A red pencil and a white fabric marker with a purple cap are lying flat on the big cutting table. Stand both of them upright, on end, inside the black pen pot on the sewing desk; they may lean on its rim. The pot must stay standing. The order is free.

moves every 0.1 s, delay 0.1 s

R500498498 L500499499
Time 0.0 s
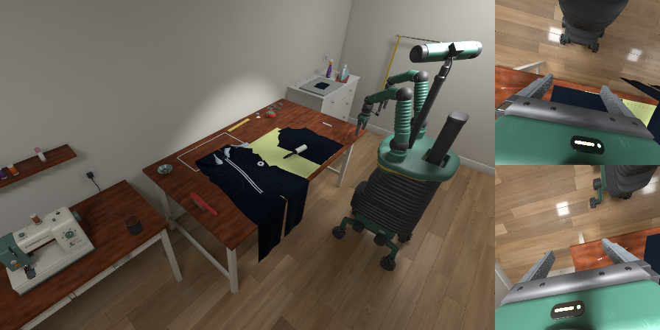C539 R790769768500600500431500427110e801668697 L716772685500600500431500428110e733666618

B505500500
B518499501
B534498502
B544498502
B546498502
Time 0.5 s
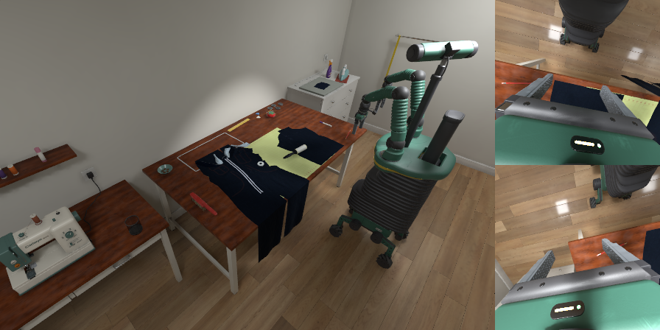C539 R783768775499600500431500427110e795668703 L710772691499600500431500427110e728666624

B541498502
B529499502
B513500501
hold
hold
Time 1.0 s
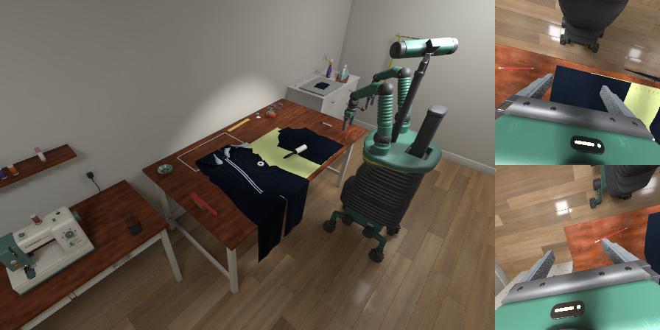C539 R770769788500600499432500427110e782668716 L697773704500600499432500427110e715666637

R501498498 L501498497
hold
hold
hold
hold
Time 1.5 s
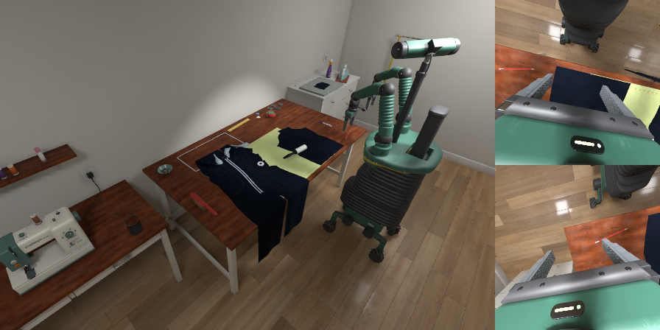C539 R771769787500600500432500427110e782669716 L698773703500600500432500427110e715666636

hold
hold
hold
R490504502502500501460 L503504507502506501460
R480510505503500503500 L508510516504513503500
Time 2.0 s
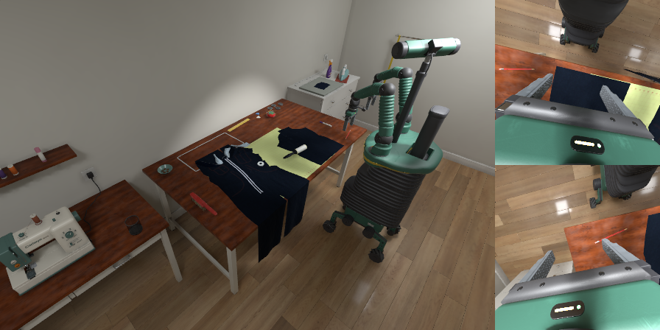C539 R771769787500600500432500427110e782668716 L698773703500600500431500428110e715666636

R468516508505500505500 L512517527507521505500
R459521511506500507500 L516522536509526506500
R452525513507499508500 L519525542511530506500e493511523
R449527514508499508500 L521526544513532505500e488514525
R447527515509500508500 L522527545514533503500
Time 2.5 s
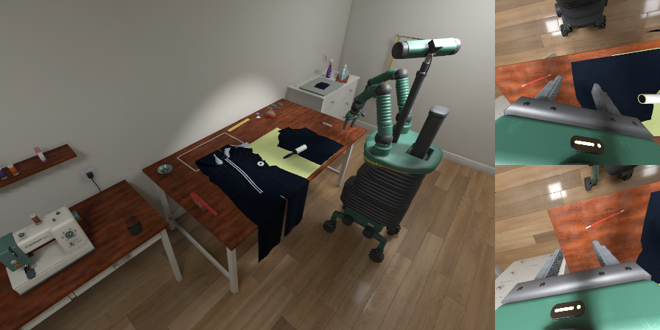C539 R750781793489599509432499426070e778672721 L706784721494599516406500465070e714670646

R446527514509500509500 L523529545514534501500
R447528514509499509500 L524533545514534500500
R448530514509499509500 L524535544514533498500
R450531514508500509500 L523535540513530497500
R451531514508500509500 L519532534512526496500
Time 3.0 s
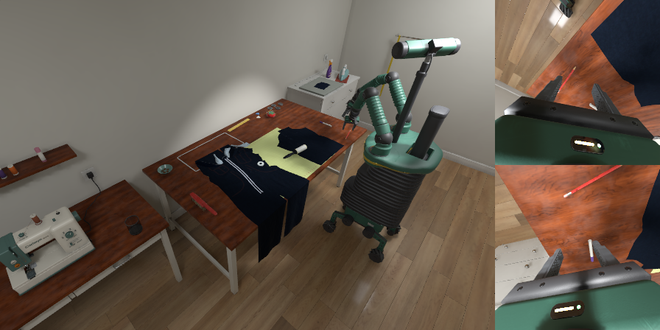C539 R722797801474594523433500426070e768681731 L718802745510592538403501525070e703683662

R456529511508500508500 L514524524509519497500
R463526509507500507500 L509515516506512497500
R473518506505500505500 L505507507504506498500
R483512504503499503500
R491505501502499502500
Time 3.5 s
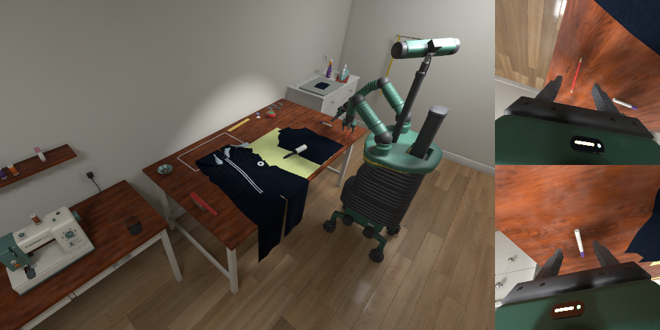C539 R702812806464588532433500426070e760694740 L723813756525587543413500549070e690700671

hold
R500498499
hold
L500498499
hold
R500497498 L501498498
R501496498 L501497498500501500500
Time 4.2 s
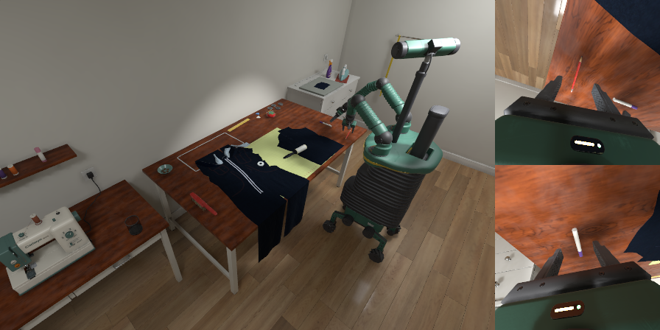C539 R701813806463587533433500425070e760696742 L723813756525587544413500549070e690700671

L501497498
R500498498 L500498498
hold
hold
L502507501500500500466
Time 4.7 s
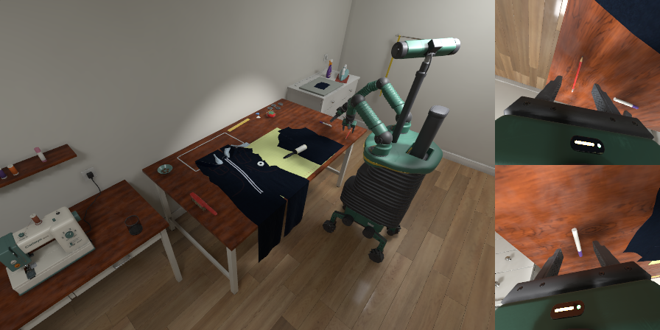C539 R701812806463587533433500425070e760696741 L724812755525587543413500550070e690700670

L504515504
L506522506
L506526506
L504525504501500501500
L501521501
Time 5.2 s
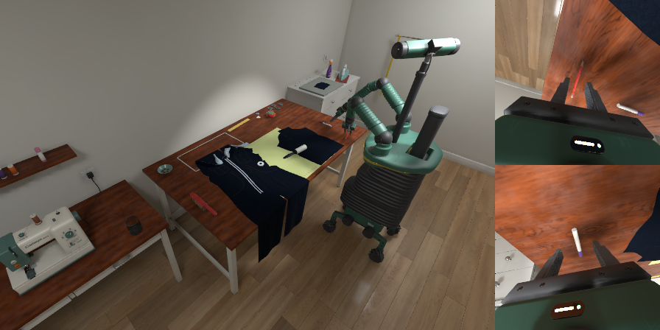C539 R701812806463587533433500425070e760696741 L726822758525587543413501550036e691707676

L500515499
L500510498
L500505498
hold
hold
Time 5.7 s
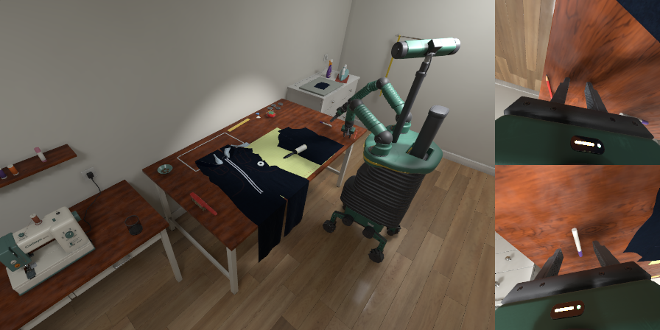C539 R701812806463587533433500425070e760696741 L726830759525587544413500550036e693712679

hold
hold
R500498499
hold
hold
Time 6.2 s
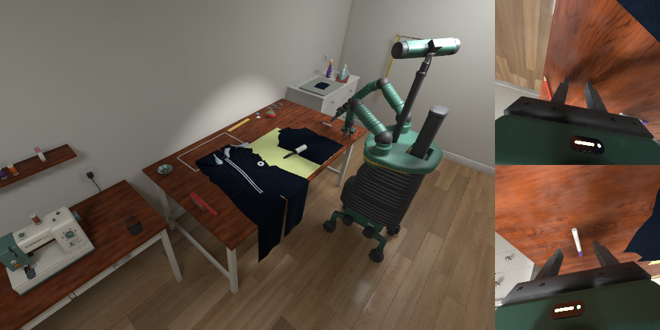C539 R701812806463587533433500425070e760696741 L726830759525587544413500550036e693712679

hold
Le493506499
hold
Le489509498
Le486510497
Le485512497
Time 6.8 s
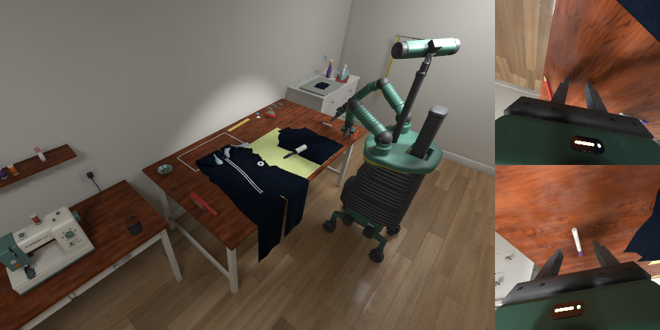C539 R701812806463587533433500425070e760696741 L726830759525587543413500550036e689715678

Le483515496
L500493499
L501482499e490498493
L510476498
L524480496
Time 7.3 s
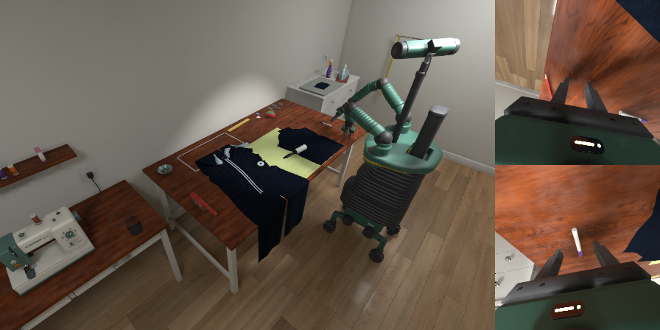C539 R701812806463587533433500425070e760696741 L726827759525587543413500550036e684716675

L536487496500501500500
L541494496
L536504496500501500500
L522515497500501500500
L510519498
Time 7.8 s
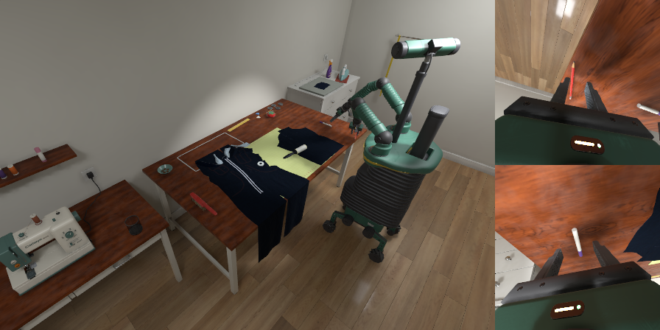C539 R701812806463587533433500425070e760696741 L743822757525587543414500551036e697709679

L503517497
L500510498
hold
L500499498
hold
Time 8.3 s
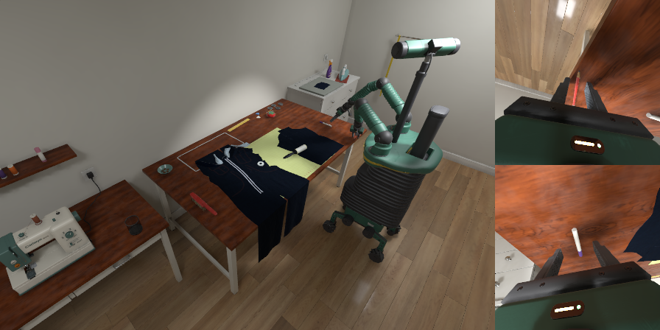C539 R701812806463587533433500425070e760695741 L746830757525587543414500551036e703712683

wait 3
L500500498
hold
hold
L500501498
L500502498500500500464
hold
hold
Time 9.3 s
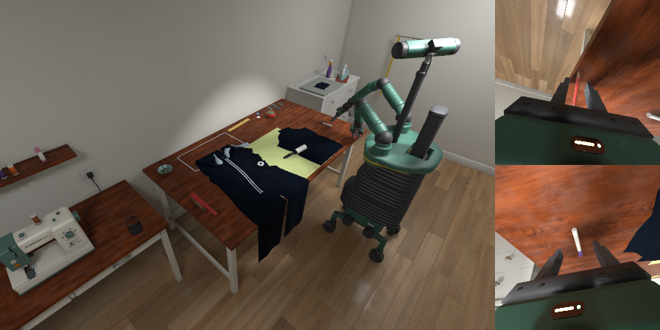C539 R701812806463587533433500425070e760696741 L746830757526586543414500552029e704711683

hold
hold
hold
L498500500
L498490500
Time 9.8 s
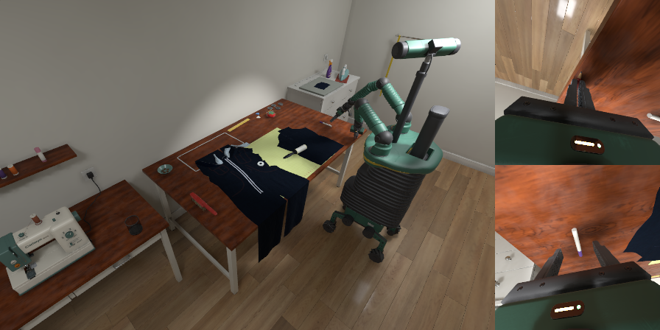C539 R701812806463587533433500425070e760696741 L746830757526587543414500551005e703712683

L498477499
L496461496499497501500
L492453491496491501500
L481455483492481503500
L470463475487472505500
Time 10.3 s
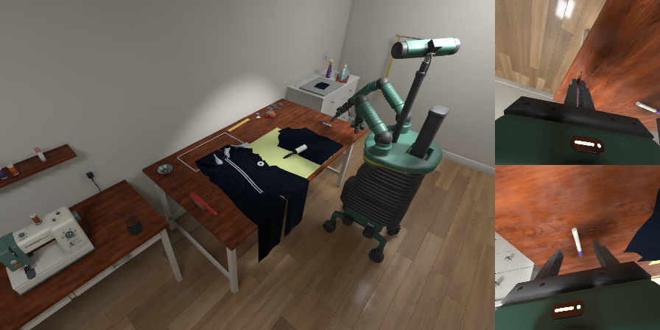C539 R701812806463587533433500425070e760696741 L743816756522588543411500546005e699703677

L465470471485467504500
R500500500501501500472 L465473470484466502500e499483485
R497506502 L464474470483465500500e494489487
R495514504500501500500 L465473469483465498500e493491489
R493522506500502500500 L467473469483466496500e491492489
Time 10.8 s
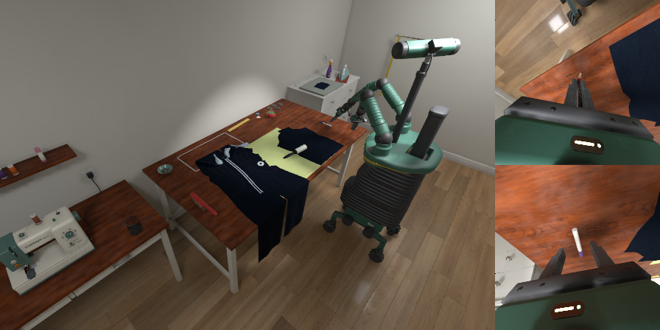C539 R701813807463587534433500426052e759697742 L726800742498597524401500489005e701688667

R493526506500503500500 L469473469484466495500e488494489
R496525503 L471475471486467493500
R498520501 L474477474488470492500
R500515499 L481481479491477493500
R500510498 L487486486494484495500
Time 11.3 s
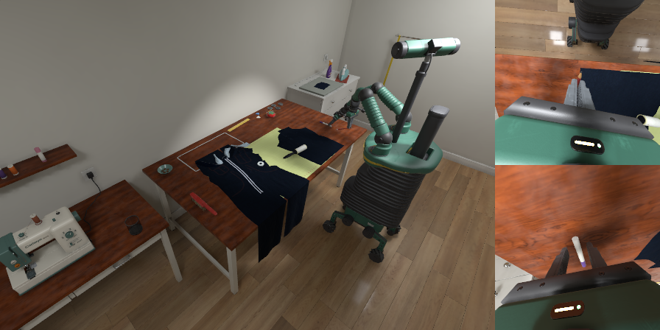C539 R698827810464587534431500428042e755708746 L710787727503600497424501435005e695684659

R501505499 L493493492497492497500
L497497496499497499500
hold
hold
hold
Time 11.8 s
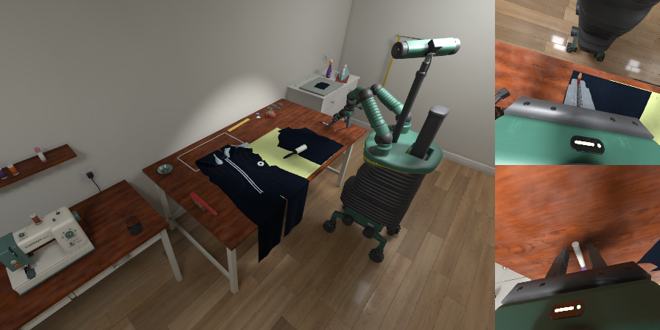C539 R698830809464587535431500428042e755710747 L707783723509599493435500424005e693683657

hold
L500499500
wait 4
R501499499501500500460
R501499499501500500460
R501499500500500500463
L500498499499500501500
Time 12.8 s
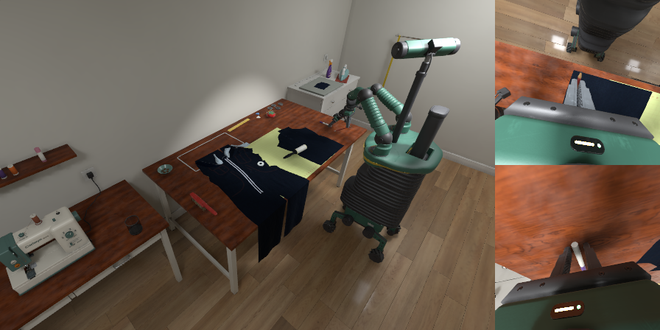C539 R698830809464586535431500428016e755710748 L707783723509599493435500424005e693683657

hold
L500499499500500500500
R500497499
R500488499 L496496495499495498500
R500475498 L491492490497489496500
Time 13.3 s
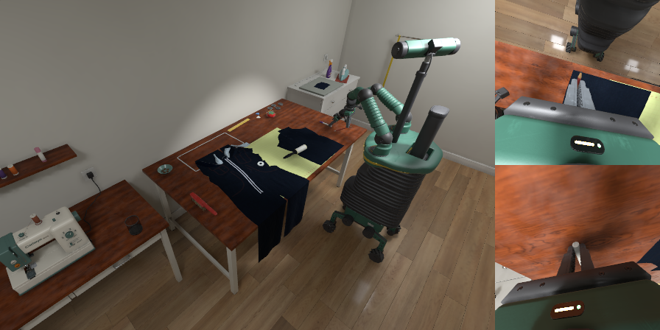C539 R698830810464586535431500428013e755710748 L707783723509599492435499424005e693683657

R501461495499502499500 L485488485496483493500
R503453491497506497500 L481485480495477491500
R505454479491514492500 L477484478494473488500
R508457468485522488500 L475484477495470487500
R509459463482526488500 L474484478497469486500
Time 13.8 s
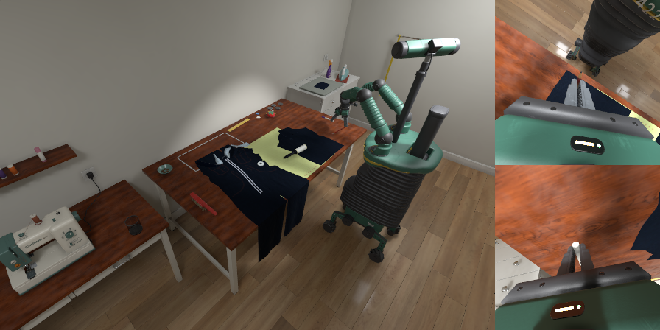C539 R700812805471590532424499435013e750696735 L699777716526596490465500406005e688681650

R510462460480528489500 L475484479498470486500
R511466458478528490500 L476486480500470485500e484497468
R510469458477528492500 L475487481502470485500e486497466
R508471457476528496500 L474488482503469486500e490496465
R507472457475528498500 L473489483504470487500
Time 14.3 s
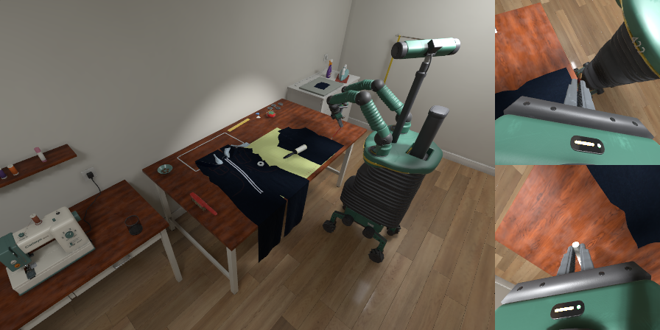C539 R705791783500600500401500485013e742691720 L683770704552584515527501404005e680677629

R506474457475528501500 L473490483506470487500
R505477458476528504500 L472490483508470488500
R504479458476528506500 L473491484508472490500
R503479459477528508500 L476493486508475492500
R502479461478528511500 L482494490506481494500
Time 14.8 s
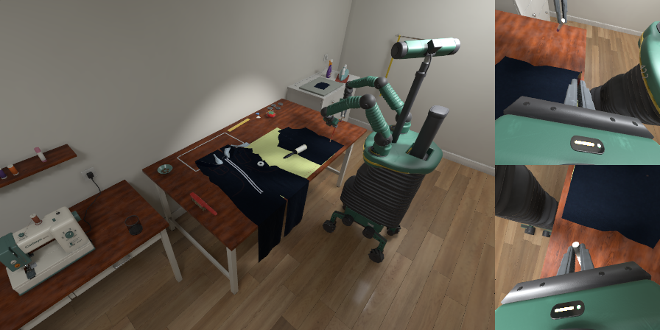C539 R707780763487592464405499532013e748687722 L669765696551569551570500429005e681675615

R501480462479527513500 L488496493505488496500
R501481466482526514500 L494497496503494499500
R501482470485523513500
R501486477489518511500
R501490485492512508500
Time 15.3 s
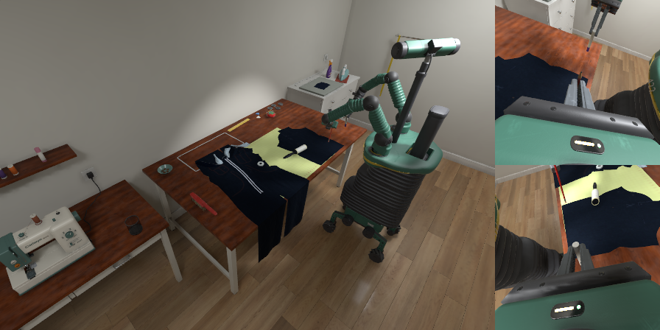C539 R708770744447570451431499573013e762675718 L663764692543562566584500445005e683674609

R501495493496506504500
R500498498
hold
R501498499
hold
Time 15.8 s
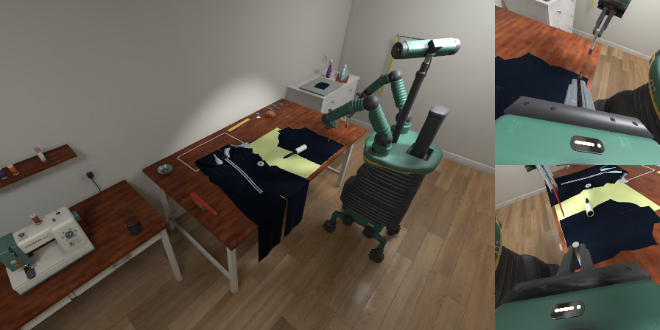C539 R708768740437562453440500580013e765673716 L663764693543562566583500445005e683674609

hold
L502498499
R502499500 L502498500
hold
hold
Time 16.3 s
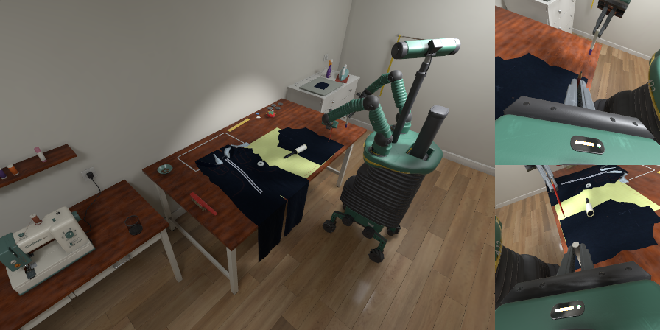C539 R708768740437562453440500580013e766673716 L663764693543562566583500445005e683674609

L502499499
hold
B500501500
B500505500
B500511500
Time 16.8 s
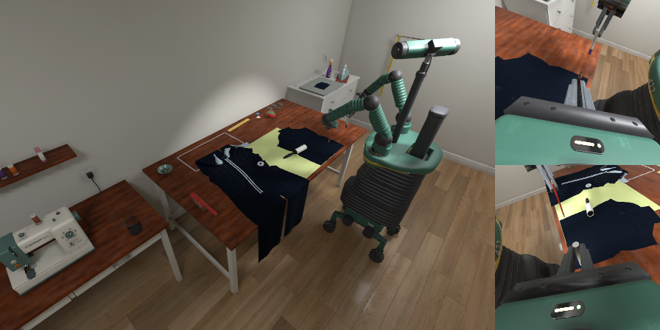C539 R708768740437562453440500580013e765673716 L663764693543562566583501445005e683674609

B500517500
R498498496500500500500 B500523501
B500529501
B500534500
B501538500
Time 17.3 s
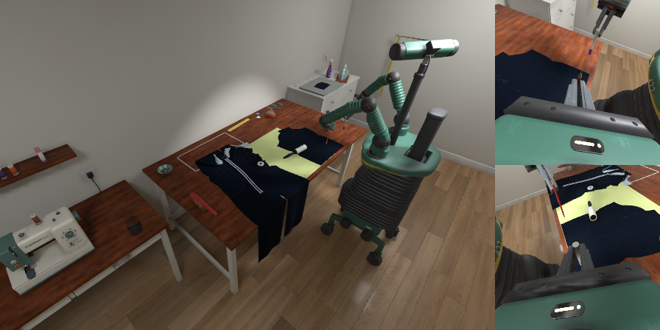C539 R698768730437562453440500580013e755673705 L654764682543562566584501445005e673674598

B501543501
B500548501
B500552501
B500555501
B500559501
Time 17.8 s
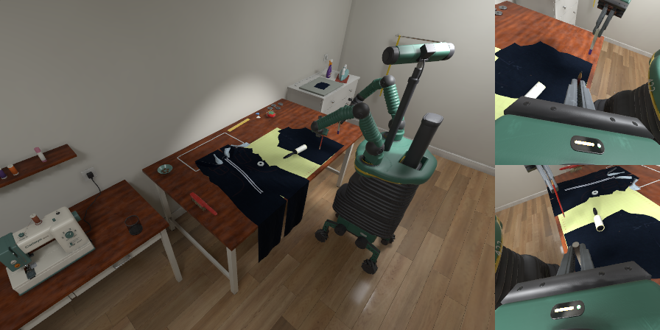C539 R682768712437562453440500580013e741673690 L637764664543562566584501445005e658674583

B501563501
B501565501
B500567501
B500569501
B501571501
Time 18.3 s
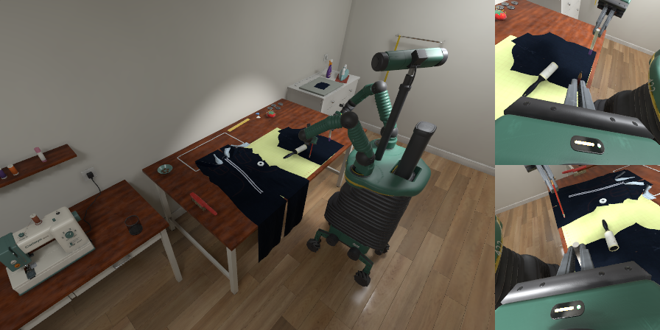C539 R657768685437562452439500580013e716673664 L612764637543562566584500446005e635674556

B501572501
R499499499 B500572502
B500572502
B501571501
B501570501
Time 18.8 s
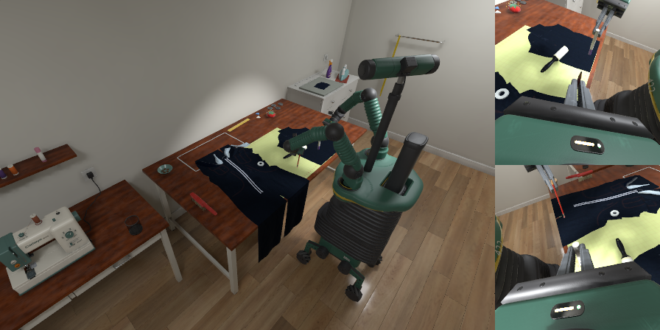C539 R628768655438562452439500579013e689673635 L584764607542562566584500446005e608674527

B500569501
B500567501
B500565501
B501562501
B501559501
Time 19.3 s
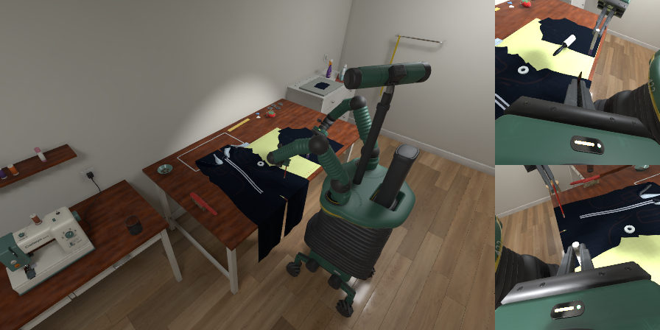C539 R603768627438562452439500579013e663673607 L559764579542562567584500446005e582674498

B500556501
B500552501
B500547501
B500542501
B500538501
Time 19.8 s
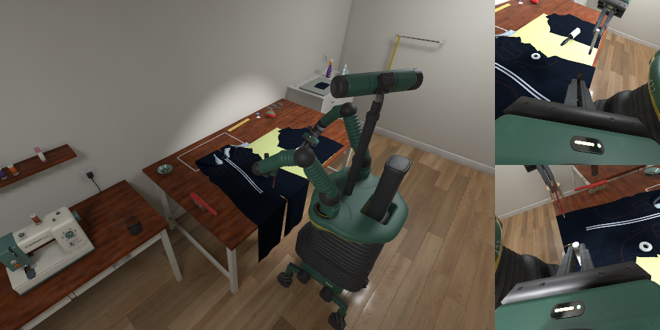C539 R581768603438562452438500579013e639673581 L537764555542562567585500447005e559674472

B501533501
L502498501 B501528500
B500522500
B500516500
B500511500
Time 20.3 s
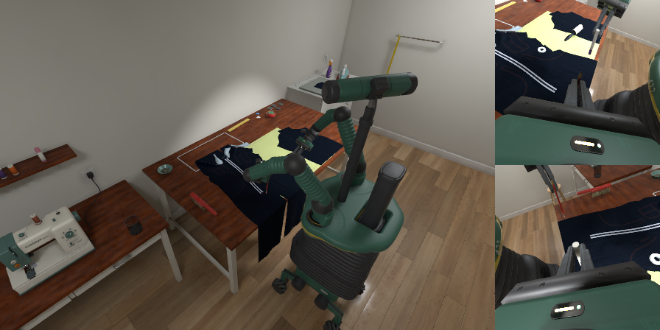C539 R571768593438562452438500579013e630673572 L528764545542562567585500447005e550674463

hold
B500503500
B500506500
B500512500
B500518500
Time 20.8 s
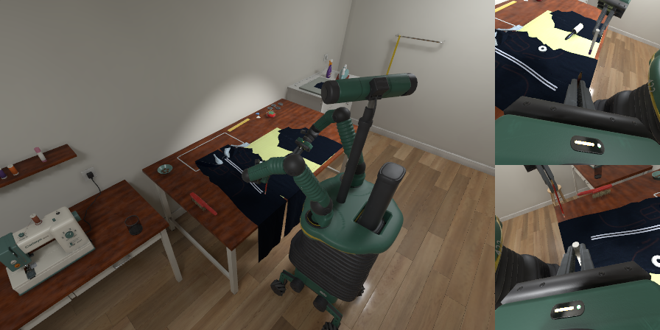C539 R570768592438561451438500579013e627673569 L526764543541562566585501447005e548673460

B500524500
B500529501
B500533501
B501538500
B501543500
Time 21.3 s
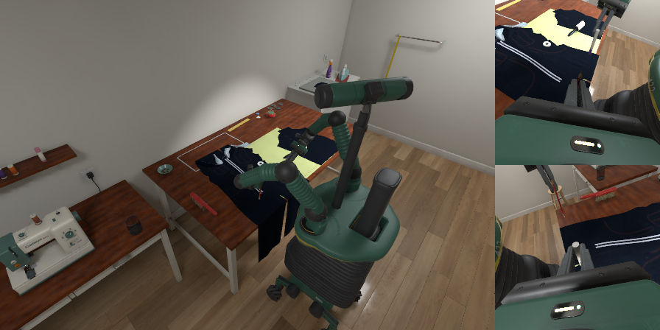C539 R557768578438562451438500579013e615673555 L514764529541562567585501447005e535674445

B500547500
B500551500
B501555501
B501559501
B500562500
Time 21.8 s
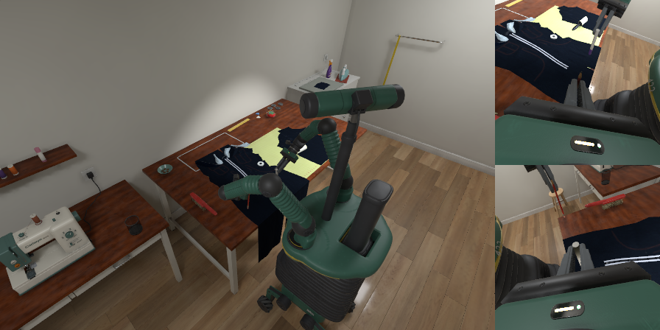C539 R538768556438562451438500578013e595673533 L494764507541562567585501447005e515674424

B500565500
B501567501
B501569501
B500570500
B500571500
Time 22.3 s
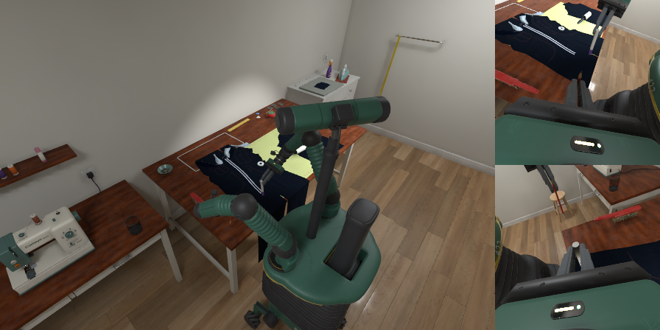C539 R515768530438562451438500578013e575673511 L471764482541562567585500447005e496674401

B501572501
B501572501
B500572501
B500571500
B501570500
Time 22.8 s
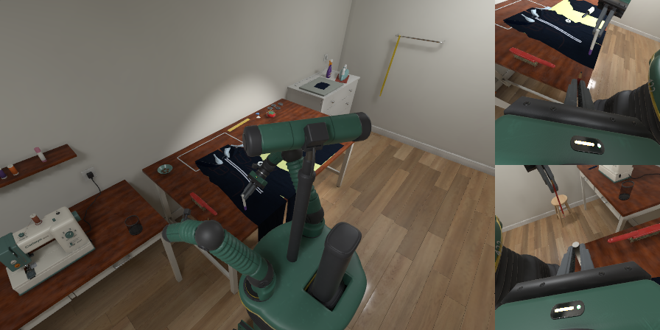C539 R485768497438562451438500578013e543673475 L442764448541562567585500447005e464674365

B501569501
B500567501
B500564500
B501561500
B501558501
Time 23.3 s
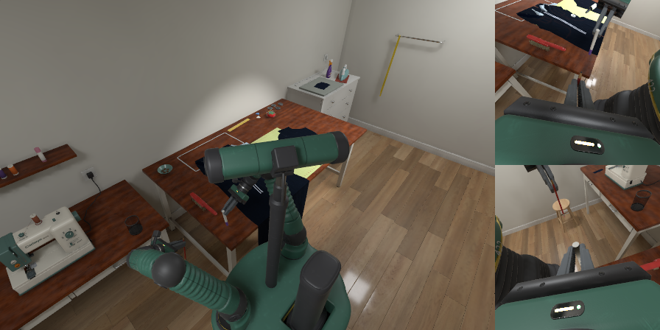C539 R462768472439562451438500578013e523673452 L419764423541562567585500448005e444674342

B500555501
B500551500
B501546500
B501542501
B500538501
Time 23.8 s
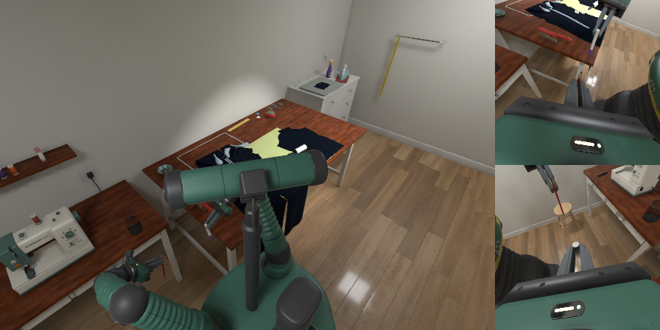C539 R442768448439562451437500578013e500673427 L398764399541562567585500448005e421674317

B500533500
B500527500
B500522500
B500516500
B500511500
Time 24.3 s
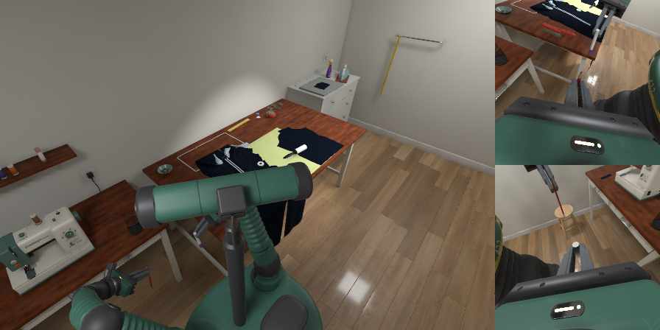C539 R433768438439562451437500578013e492673417 L390764389541562567585500448005e413674307

hold
B503502500
B511502500
B522505500
B533507500
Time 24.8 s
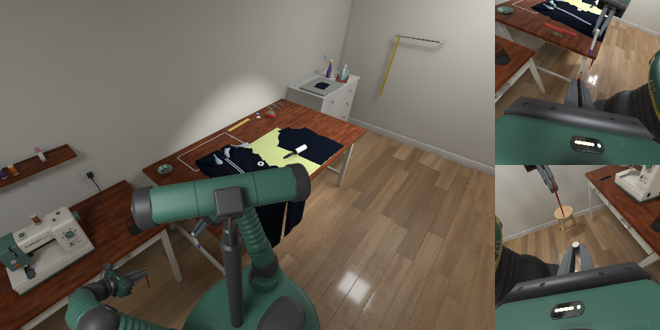C539 R430768438438562451438499578013e488673416 L387763389540562567585501448005e409673306

B542510500
L496501500500500499500 B549511501
B555512501
B560513500
L501498499 B563514500
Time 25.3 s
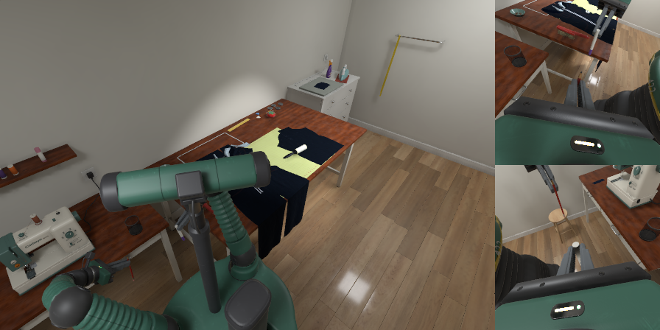C539 R402768453439562451437500578013e460673431 L359764404541562567585500448005e381674321

B563514501
B561513501
B558512500
B553511500
B546510500
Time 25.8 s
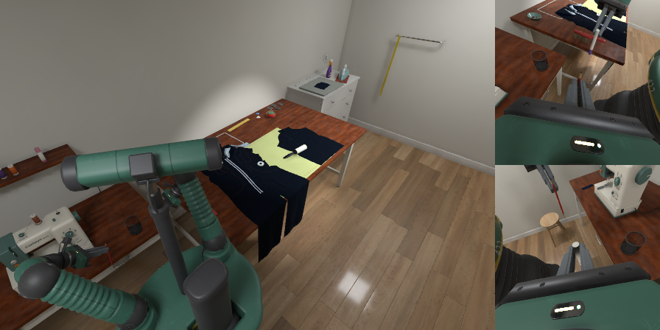C539 R374768468439562451437500578013e435673444 L331764418541562567586500448005e357674334

B537508500
B528506501
B518504501
hold
hold
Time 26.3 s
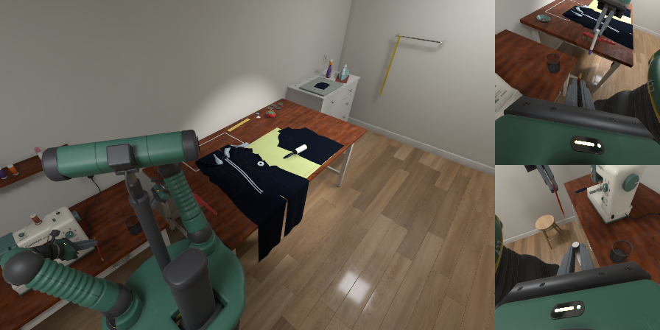C539 R359768476439562450437500578013e418673454 L316764426541562567586500448005e340674343

hold
hold
hold
hold
hold
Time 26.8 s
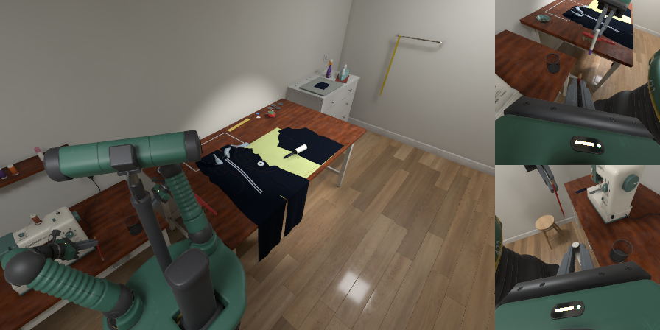C539 R360768475439562451437500578013e418673454 L317764426541562567586500448005e340674343

hold
hold
hold
hold
R491501504500503500500 L500499506500495500500
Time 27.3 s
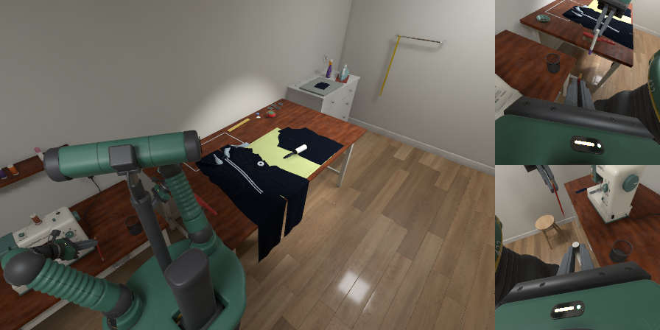C539 R360768475439562451437500578013e418673454 L317764426541562568586500448005e340674343

R481504509500507500500 L500498514500489500500
R470507515500510500500 L501498520500485500500
R462509520500513500500 L500498523500483500500
R456510523500516501500 L499499525500481500500
R454510523501517501500 L499499523500482501500
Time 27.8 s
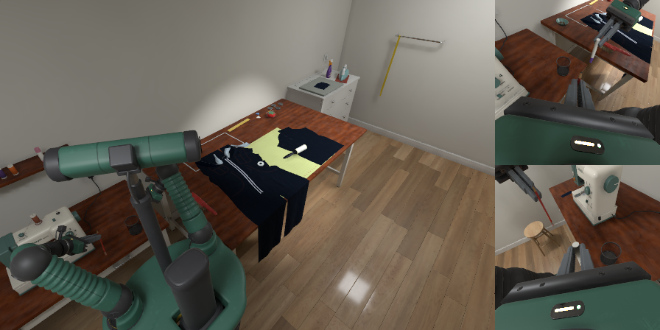C539 R342773484431562462453501588013e411677456 L316764437521562576596499473005e346670346

R456510522501516500500 L500498518500485501500
R459510521501515500500 L500498513501488500500
R461509520501514501500
R465508518501513501500e482512500 L501499501500498500500
R472506514500511501500e485510498
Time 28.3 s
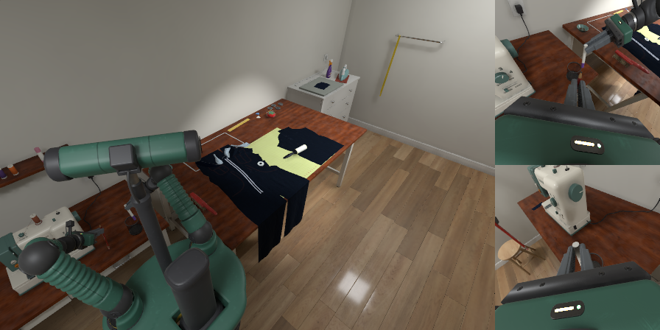C539 R322778494424562479474501597013e404683458 L316764443508561578600500490005e350668348

R481503509500508500500 L501498499
R492501505
R499499501501502500500
R501498500
hold
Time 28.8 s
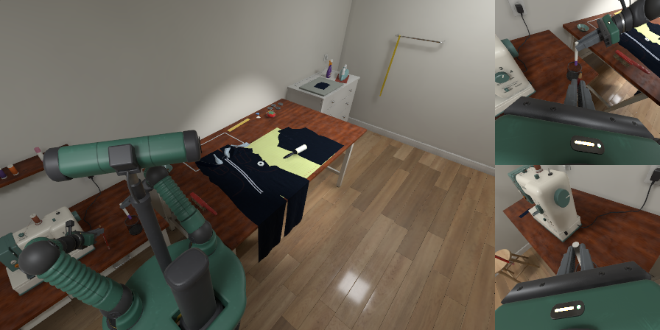C539 R315780497422562487484500599013e400686457 L316764443508562578600500490005e350668348

hold
hold
R501510499
R501523499
R501532500500500501500
R501536501
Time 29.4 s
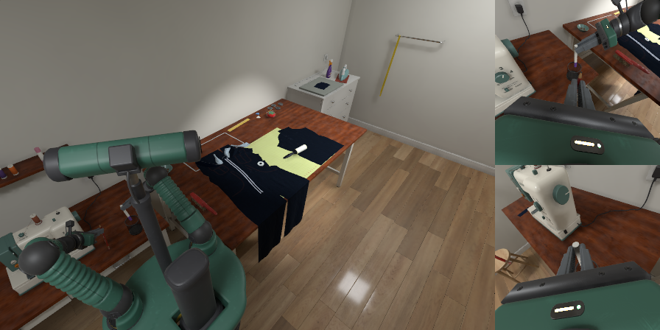C539 R315785497423562487484500599013e398688459 L316764443508562578600500490005e350668348

R501538501
R501536501
R501529500
R501521500e491518506
R501515499
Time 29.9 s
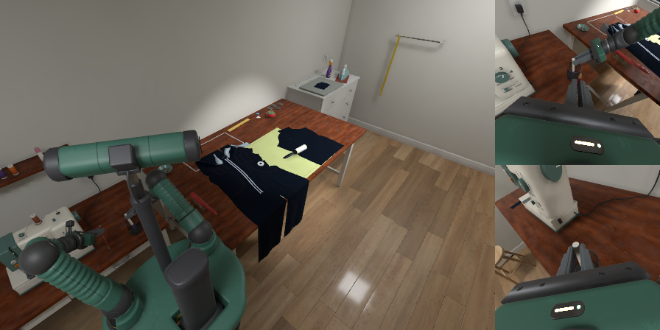C539 R315805497422561487484500599013e393700466 L316764443508562578600500490005e350668348

R501511499
R501505499
hold
hold
R501499500500499500516
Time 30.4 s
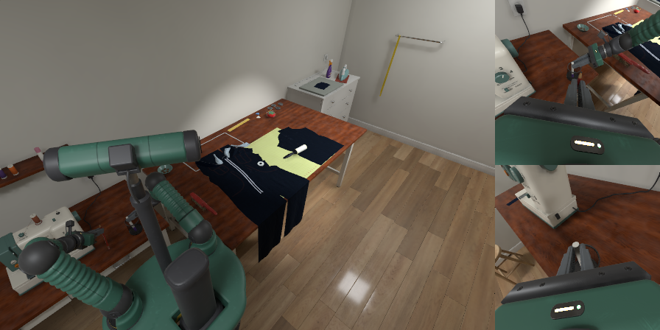C539 R315810497422561487484500599013e391704467 L316764443508562578600500490005e350668348

R500499500
hold
R502497499
R510491500
R518485502 L501498501
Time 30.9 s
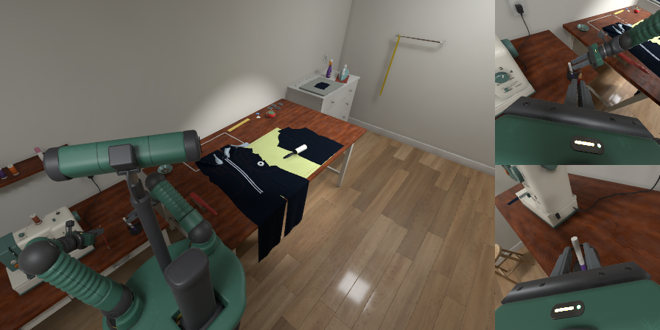C539 R315810497422561487483500599029e391704467 L316764443508562578600500490005e350668348

R527479504 L503499511
R533476505500500500540 L504500523
R539475506499500500540 L505501537
R543476506499500500540 L505501547
R544477506500500500540 L505502553
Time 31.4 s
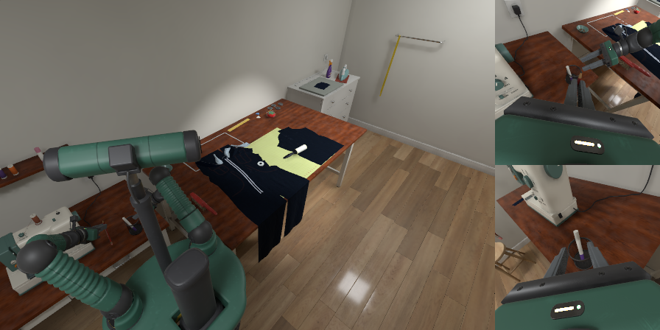C539 R332799500422561487484500599060e402691467 L317765455508562578599499490005e342672353

R543479506500499500540e518485499 L506502555
R535484505499499500528 L506503555
R524489503 L505504553
R513494501 L504504550
L504504548
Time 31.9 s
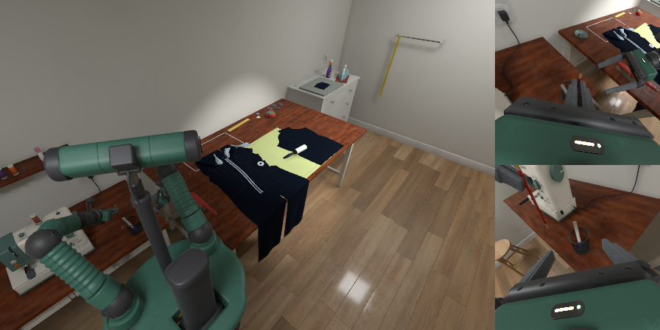C539 R348791503422561487484500599110e408686466 L319767481508562578599499490005e336679368

R501498499 L504505545
L504506542
L503504533
L503502523
L501500510
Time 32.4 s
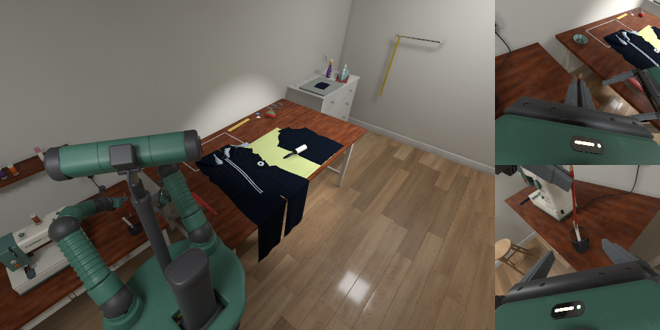C539 R350790504422561487484501599110e409685466 L321771505508562578599499490005e337688388

L500498502
hold
hold
hold
hold
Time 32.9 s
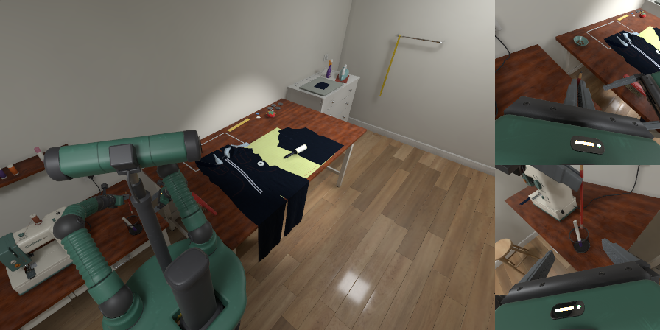C539 R350790504422561487483501599110e409685466 L321771508508562578600500490005e338689390

R499498499 L500499498
L499499497
hold
R500499498
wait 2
L500508498
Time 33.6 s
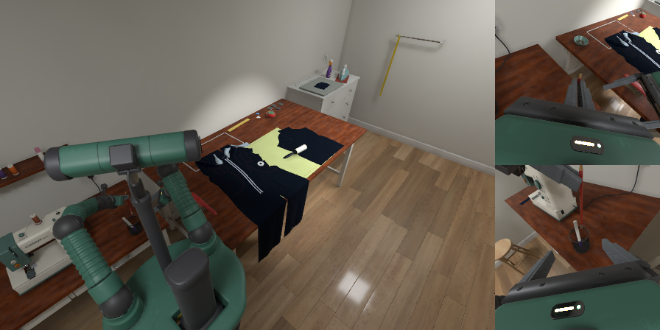C539 R349790503422561487483501599110e409685466 L321771508508562578600500490005e338689390

L500520498
L500529499
L499533499
L499534498
L500534498
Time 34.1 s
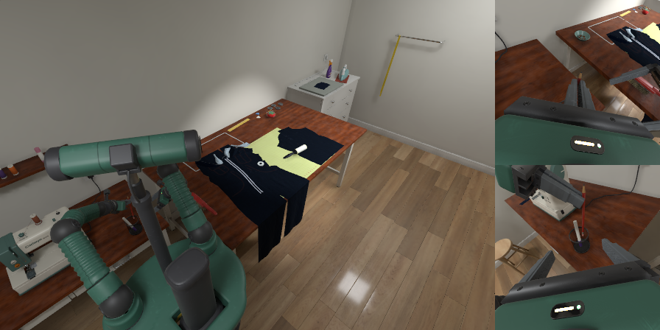C539 R349791503422561487484501599110e409685466 L320783508508562578600500490005e331697391

L501534498
L500532498
L500526498
L500518498
L501513499
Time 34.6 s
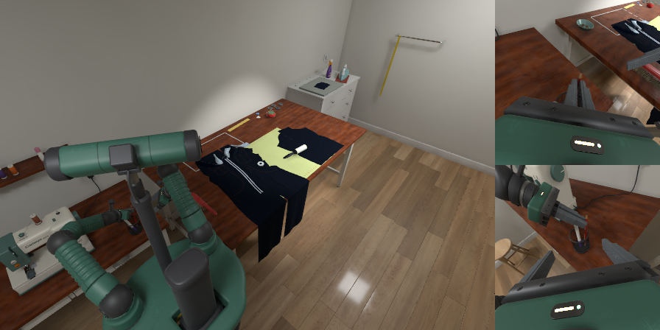C539 R349791503422561487484501599110e409685466 L320801508508562578600500490005e320714390

L501509499
L500506498
L500506497500500500500
hold
hold
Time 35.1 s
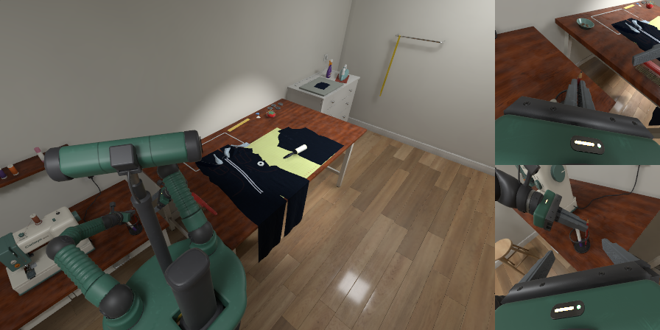C539 R349790503422561487483500599110e409685466 L320804508508560580600501490005e316720388

L500502498499500500517
L500499499500500500500
hold
L501495497
L501490489
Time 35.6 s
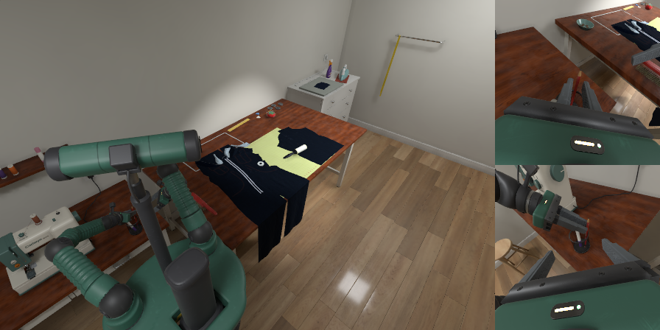C539 R349791503422561487483501599110e409685466 L320804508508560580600500490022e316720387

L499484481
L497480472
L497477466500501500540
L496475460500501500540
L495475456500500500540
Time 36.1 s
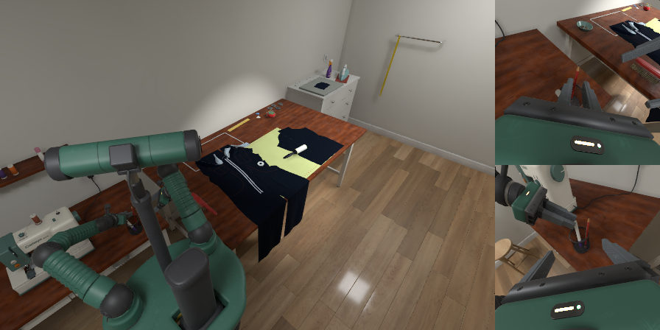C539 R349791503422561486483501599110e409685466 L319797497508560580600501490028e313713376

L495477454500500499540
L496480456500501499540
L497485465500501500539
L499489476
L500494488
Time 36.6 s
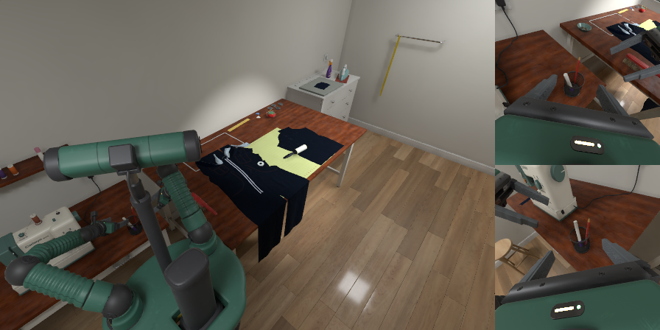C539 R349790503422561486483501599110e409685466 L317786475508560580599501490100e313702355

L501497496
hold
hold
hold
hold
hold
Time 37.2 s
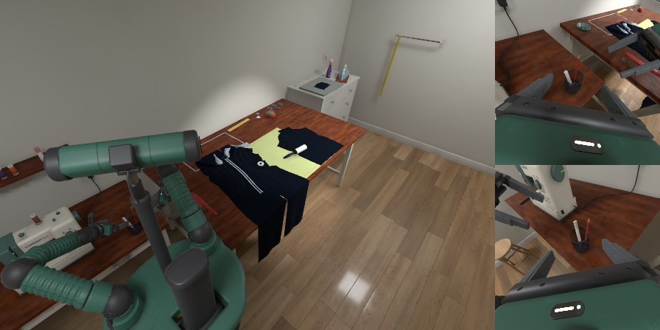C539 R349790503422561487483501599110e409685466 L317784472508560580599501490110e314700353

L501498500
hold
hold
hold
hold
hold
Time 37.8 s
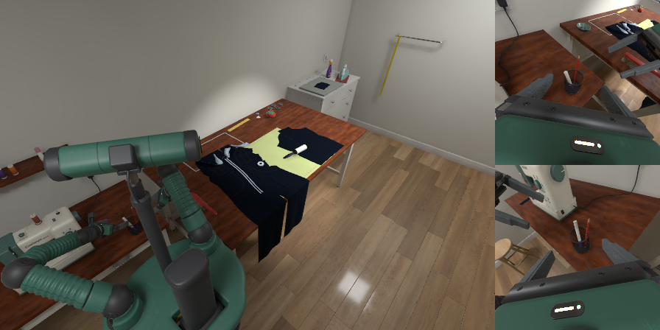C539 R349790503422561487483501599110e409685466 L317784472508560580599501490110e314700353

hold
hold
hold
hold
hold
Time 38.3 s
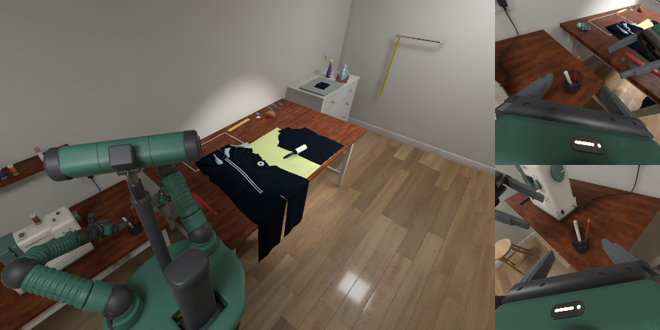C539 R349790503422561487483501599110e409685466 L317784472508560580599501490110e314700353

done
